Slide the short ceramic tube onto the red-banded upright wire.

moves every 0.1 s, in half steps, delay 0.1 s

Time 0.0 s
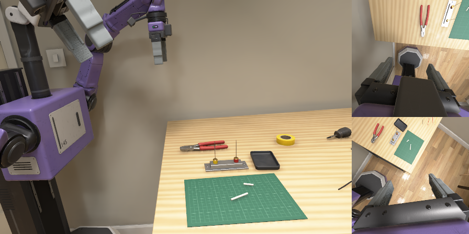C517 R465499356542590507561478424094e390514339 L485515466500600500490500400094e420491509

hold
R507504503500502500500
R516512507500506498494
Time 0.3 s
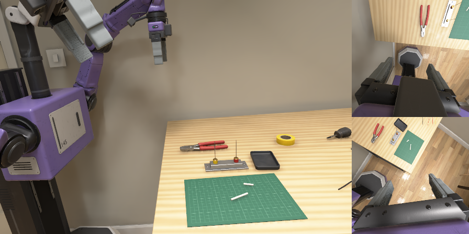C517 R465499356542590507561478424094e390514339 L485515466500600500490500400094e420491509

R536526517501512496500
R561544525503518493494
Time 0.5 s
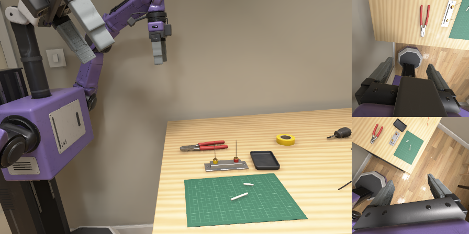C517 R467500357543590507559478422088e390514339 L485515466500600500490500400094e420491509

R590564536504526491500
R611582547506534490494
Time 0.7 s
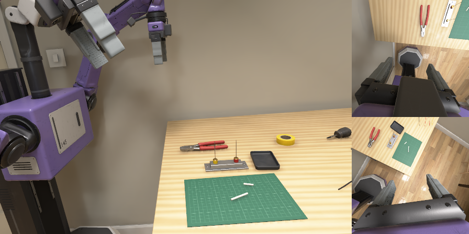C517 R472504359545589505554477419082e392516338 L485515466500600500490500400094e420491509

R625594554510538488500
R631600557511540483493
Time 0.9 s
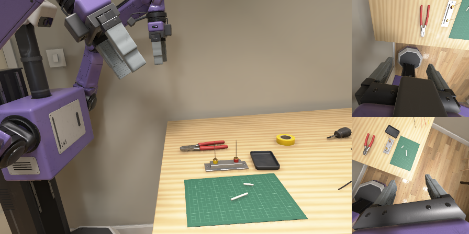C517 R481511362547588501545477414076e397518338 L485515466500600500490500400094e420491509

R631604557510540481500
R631608555510540481494
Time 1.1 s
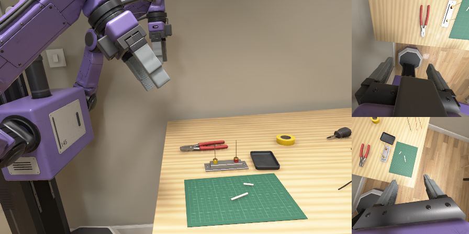C517 R492519367551586498534478409069e403522339 L485515466500600500490500400094e420491509

R629610556512540481500
R627614554512538481494e576550528
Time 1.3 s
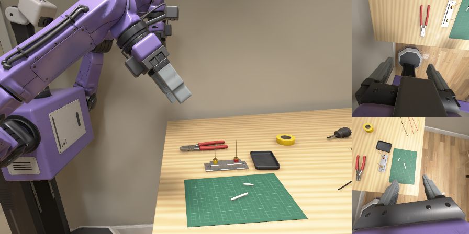C517 R503528371554584494522479405063e408525340 L485515466500600500490500400094e420491509

R622618553512538479500
R620622551514538479494
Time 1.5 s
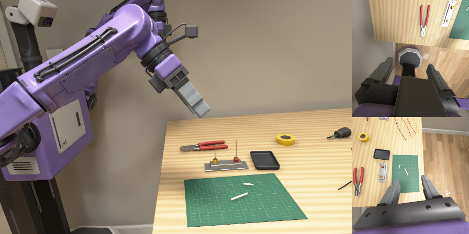C517 R513537376557581491510482402057e415528342 L485515466500600500490500400094e420491509

R613626549514538479500
R606632546513536477495
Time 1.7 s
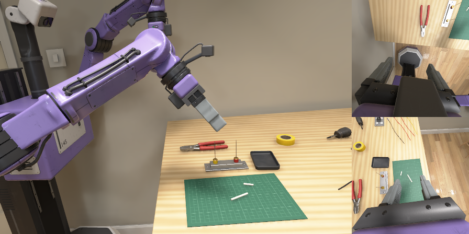C517 R523547380561578487498485401051e421533345 L485515466500600500490500400094e420491509

R593632539513534477500
R577628532512530479497
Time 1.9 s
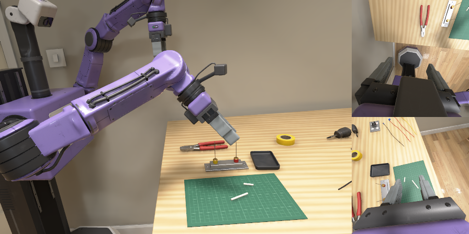C517 R532558383564575483487489401046e427537349 L485515466500600500490500400094e420491509

R556614522512526481500
R538598514509522484500
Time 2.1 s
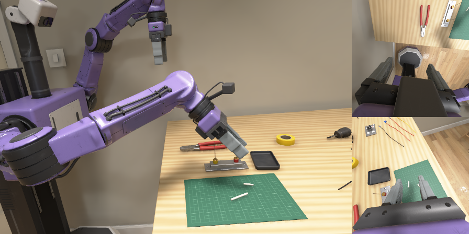C517 R538569386566572480478494403043e431542352 L485515466500600500490500400094e420491509

R523576509507516486500
R511554504504510491500
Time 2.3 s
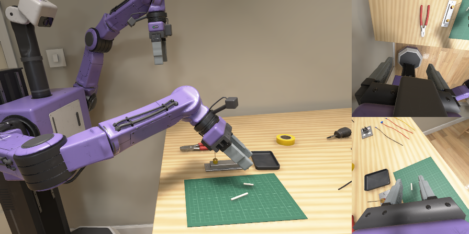C517 R541577387568570478472497404043e433547354 L485515466500600500490500400094e420491509

R505532503503506495500
R500516502
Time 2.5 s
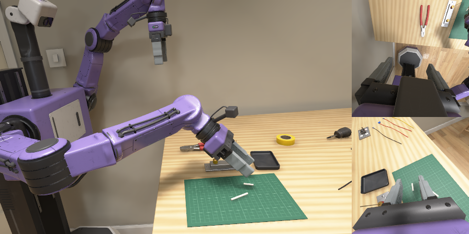C517 R542581387569569477469499405043e434549355 L485515466500600500490500400094e420491509

hold
hold
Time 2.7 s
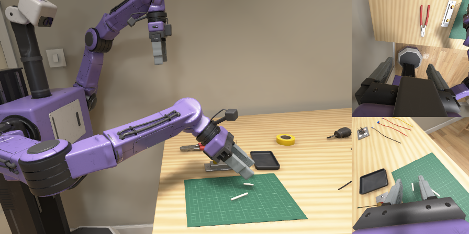C517 R542582387569568477468500405043e434550355 L485515466500600500490500400094e420491509

hold
R500510498500500500488
R500522498500500500478e500516498
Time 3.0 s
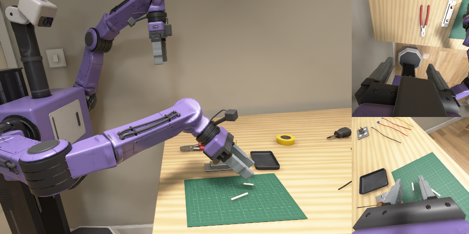C517 R542582388569568477468500405043e434550355 L485515466500600500490500400094e420491509

R499532496e499524496
R502536498e500522500
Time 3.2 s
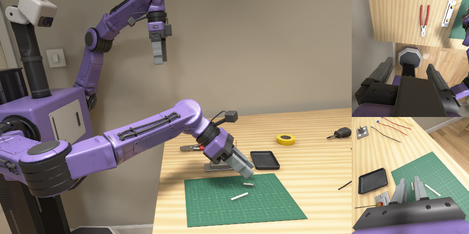C517 R542584387569568477468500405021e434551355 L485515466500600500490500400094e420491509

R500534498
R500528500
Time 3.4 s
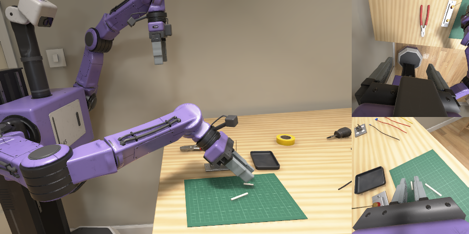C517 R542587387569569477468500405021e434553354 L485515466500600500490500400094e420491509

R500522500
R500516500
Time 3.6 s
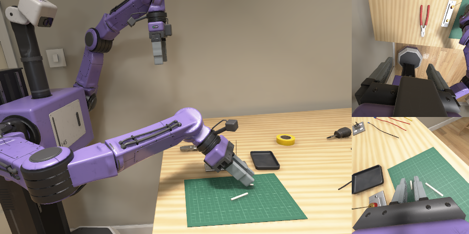C517 R542589387569568477468500405021e434554354 L485515466500600500490500400094e420491509

hold
hold
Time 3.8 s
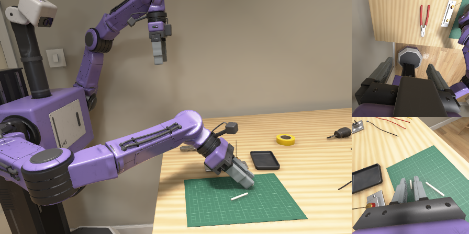C517 R542591387569568477468500405021e434555354 L485515466500600500490500400094e420491509

hold
R500504500500502500491
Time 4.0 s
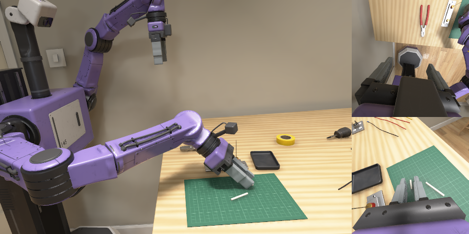C517 R542591387570568476468500405021e434555354 L485515466500600500490500400094e420491509

R500502500500502500479
hold
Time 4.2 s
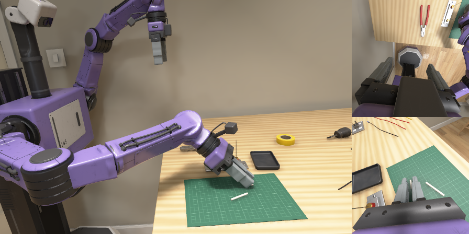C517 R542591387570568476468500405004e434555354 L485515466500600500490500400094e420491509

hold
hold
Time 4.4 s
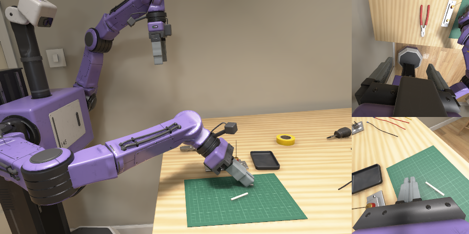C517 R542591387569568476467500406004e434555354 L485515466500600500490500400094e420491509

hold
R500496500
R500488500502500502500
R500472502510502498500
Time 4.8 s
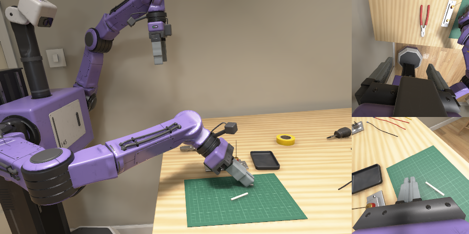C517 R542591387569568476467500406004e434555354 L485515466500600500490500400094e420491509

R501458504521508495500
R500444508545516490500
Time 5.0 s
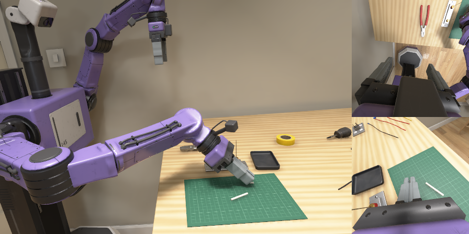C517 R542588387569568477467503406004e433554354 L485515466500600500490500400094e420491509

R501436512567526487500
R500434518586534491500
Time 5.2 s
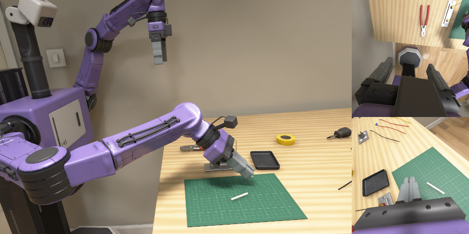C517 R542584388570569483462516409004e433554353 L485515466500600500490500400094e420491509

R499432525599540495500
R496432529605544503500
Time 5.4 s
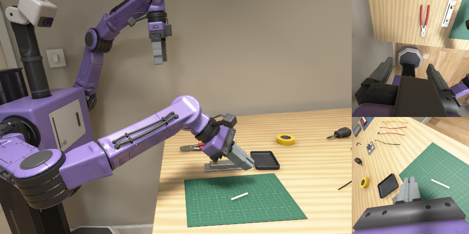C517 R542578390571570493454539420004e432554352 L485515466500600500490500400094e420491509

R496436536605544512500e503516505
R493440544603544522500e512516518
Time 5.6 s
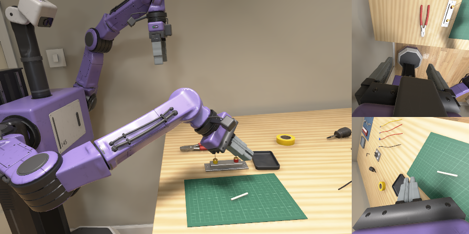C517 R542572392571571506445560442004e431556351 L485515466500600500490500400094e420491509

R493448553601544531500
R491460559597546540500
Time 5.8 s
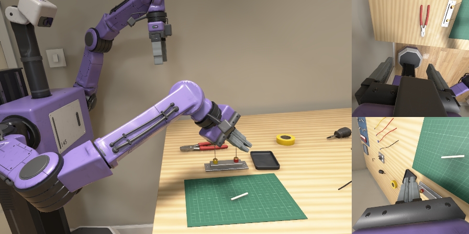C517 R541568396568571518435569469004e432557352 L485515466500600500490500400094e420491509

R489472562592546547500
R488488558588548554500
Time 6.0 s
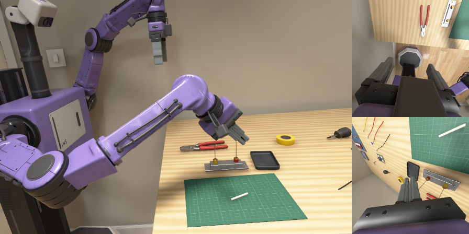C517 R541564401562572530425566498004e434557355 L485515466500600500490500400094e420491509

R487500554581548562500
R488512546572546566500e518494533
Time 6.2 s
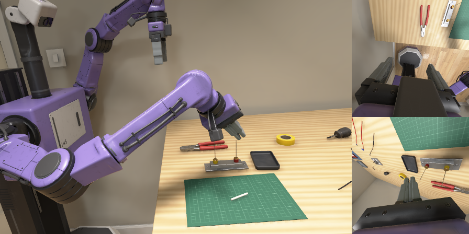C517 R540563406556573540417551524004e436558358 L485515466500600500490500400094e420491509

R489518535561540564500e518492533
R493520522544532552500e513490524
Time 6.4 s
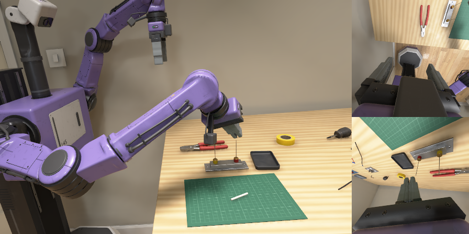C517 R539565409547574548414527543004e438558361 L485515466500600500490500400094e420491509

R495518513531522538500e511498520
R497516507
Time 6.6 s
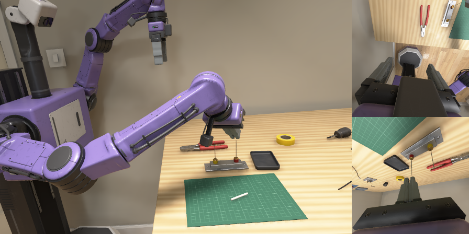C517 R538566411541574554416508553004e439557364 L485515466500600500490500400094e420491509

R498512502506506511500
hold
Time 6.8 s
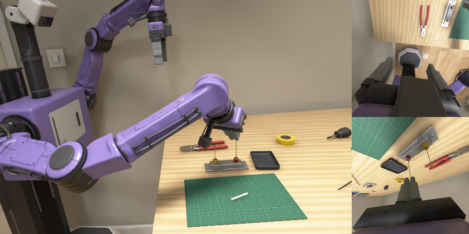C517 R538568412538573556417501556004e440557365 L485515466500600500490500400094e420490509

hold
hold
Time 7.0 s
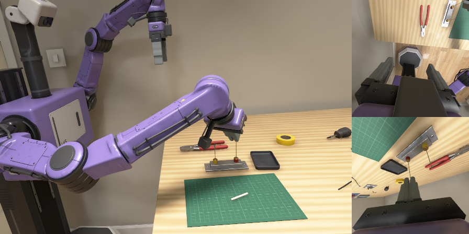C517 R538568412538574556418500557004e440557365 L485515466500600500490500400094e420490509

R498502500
R498504502
hold
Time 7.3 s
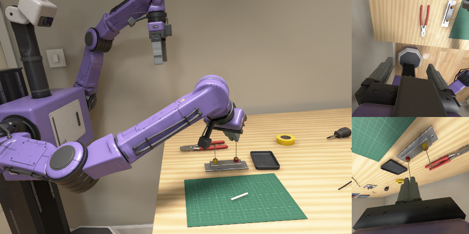C517 R538568412538574556418500557004e440557365 L485515466500600500490500400094e420490509

R500504500
hold
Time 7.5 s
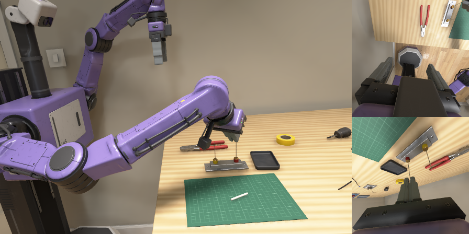C517 R538569412538574556418500557004e440557365 L485515466500600500490500400094e420490509

hold
hold
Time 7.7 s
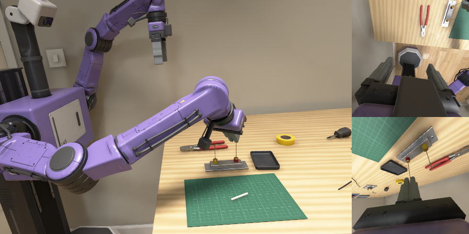C517 R538569412538574556418500557004e440558365 L485515466500600500490500400094e420490509

hold
R498502500
hold
R500504500
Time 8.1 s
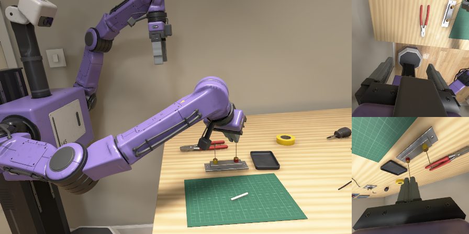C517 R538569412538574556418500557004e440558365 L485515466500600500490500400094e420490509

R500504500
R500506500
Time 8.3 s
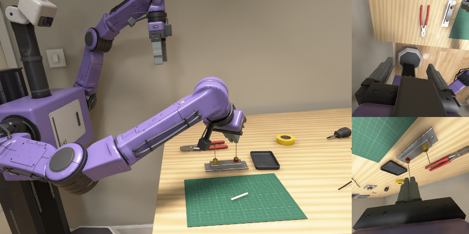C517 R538569412538574556418500557004e440558365 L485515466500600500490500400094e420490509

hold
hold
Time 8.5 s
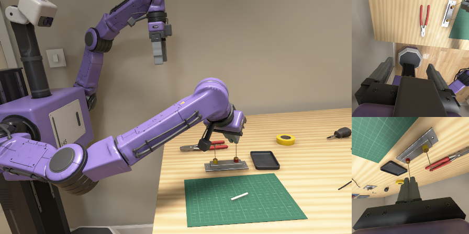C517 R538570412538574556418500557004e440558365 L485515466500600500490500400094e420490509

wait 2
R500504500
R500508500
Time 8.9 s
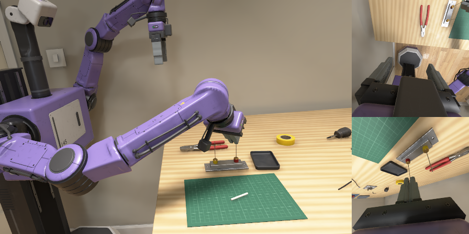C517 R538570412538574556418500557004e440558364 L485515466500600500490500400094e420490509

R500516500
R500524500
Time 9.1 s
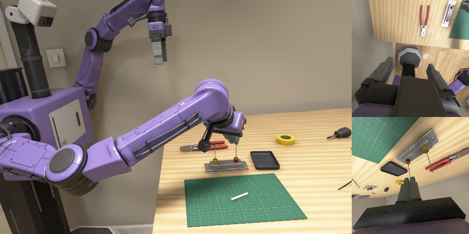C517 R538571412538574556418500557004e440559364 L485515466500600500490500400094e420490509

R500532500
R500538500
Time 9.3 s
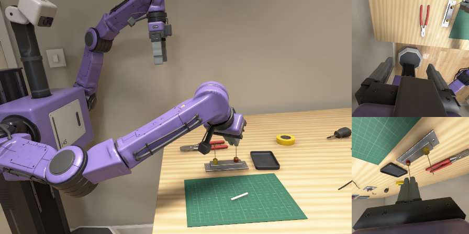C517 R538572412538574556418500557004e439560364 L485515466500600500490500400094e420490509

R500544500
R500544500
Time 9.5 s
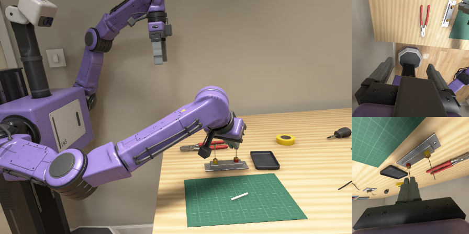C517 R538575412538574556418500557004e439561364 L485515466500600500490500400094e420490509

R498540500
R498532500
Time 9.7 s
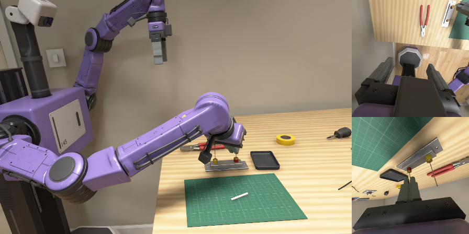C517 R538579412538574556418500557004e439563363 L485515466500600500490500400094e420490509

R498524500
R500516500
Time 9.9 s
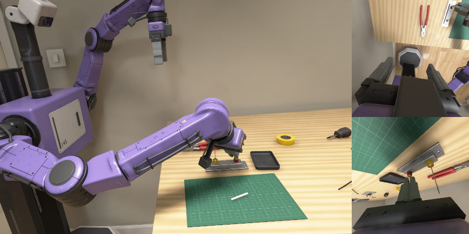C517 R538582412538574556418500557004e438565363 L485515466500600500490500400094e420490509

hold
hold
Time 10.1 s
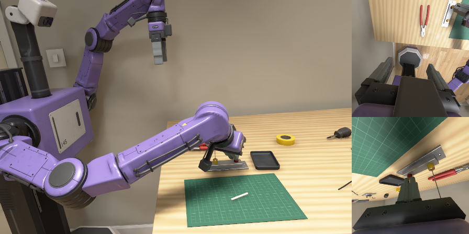C517 R538584412538574556418500557004e438566363 L485515466500600500490500400094e420490509

hold
hold
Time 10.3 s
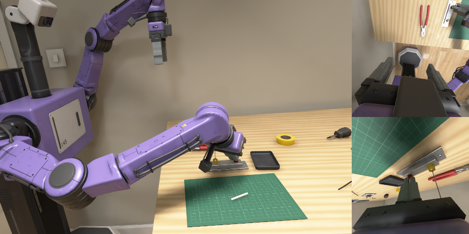C517 R538584412538574556418500557004e438566363 L485515466500600500490500400094e420490509

R500500500500500500516
hold
hold
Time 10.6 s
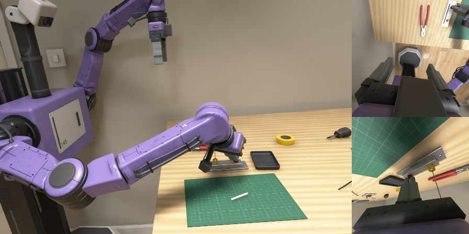C517 R538584412538574556418500557015e438566363 L485515466500600500490500400094e420490509

hold
R497494497500500500504
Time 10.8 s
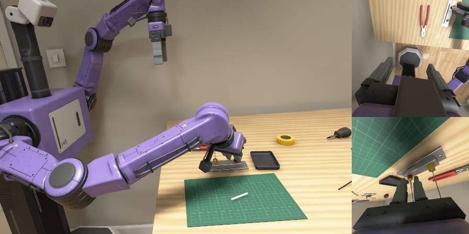C517 R538584412538574556418500557020e438566363 L485515466500600500490500400094e420490509

R494486491
R486468483
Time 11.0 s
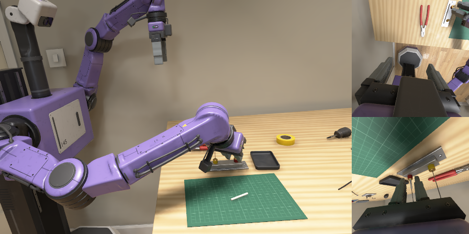C517 R538584412538574556418500557024e438566363 L485515466500600500490500400094e420490509

R479444472
R476424464e487458468
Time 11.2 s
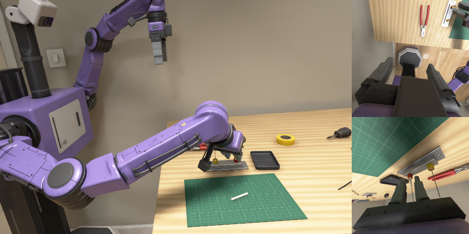C517 R537582410538574556418500557024e437565362 L485515466500600500490500400094e420490509

R473410463
R476404466
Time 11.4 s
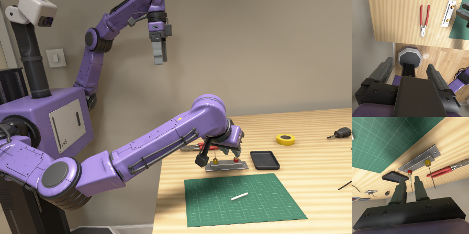C517 R534575407538574556418500557024e436560358 L485515466500600500490500400094e420491509

R479402472
R483412477
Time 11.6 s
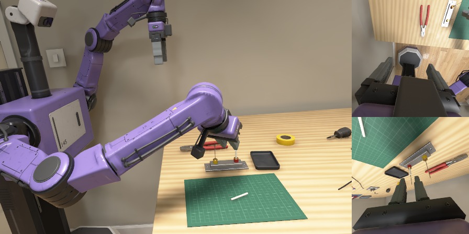C517 R532567404538574556418500557024e435556357 L485515466500600500490500400094e420491509

R488432484
R492456490
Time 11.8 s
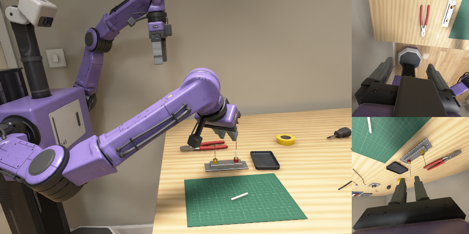C517 R531561402538574556418500557024e435554356 L485515466500600500490500400094e420491509

hold
hold
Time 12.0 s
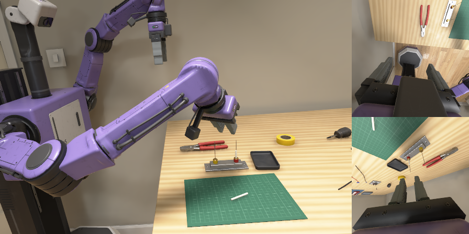C517 R531556401538574556418500557024e435552356 L485515466500600500490500400094e420491509

hold
hold
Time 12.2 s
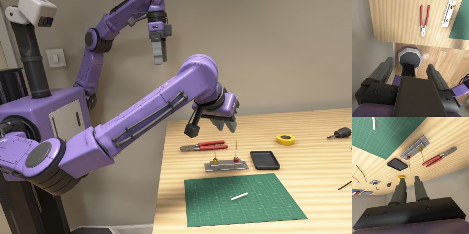C517 R530555401538574556418500557024e435551356 L485515466500600500490500400094e420491509

hold
hold
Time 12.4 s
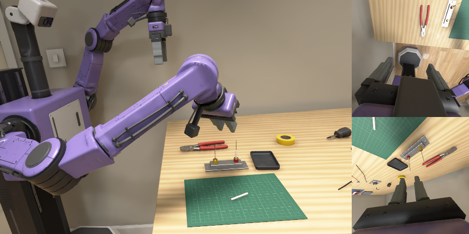C517 R530555401538574556418500557024e435551356 L485515466500600500490500400094e420491509

hold
hold
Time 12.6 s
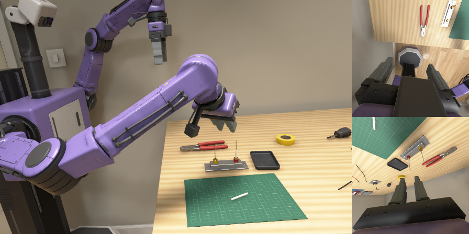C517 R530555401538574556418500557024e435551356 L485515466500600500490500400094e420491509

hold
hold
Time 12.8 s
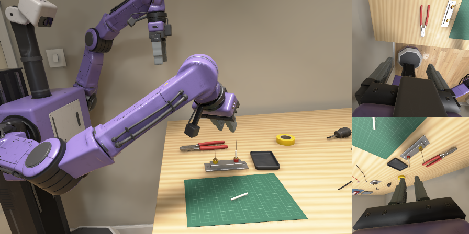C517 R530555401538574556418500557024e435551356 L485515466500600500490500400094e420491509

done
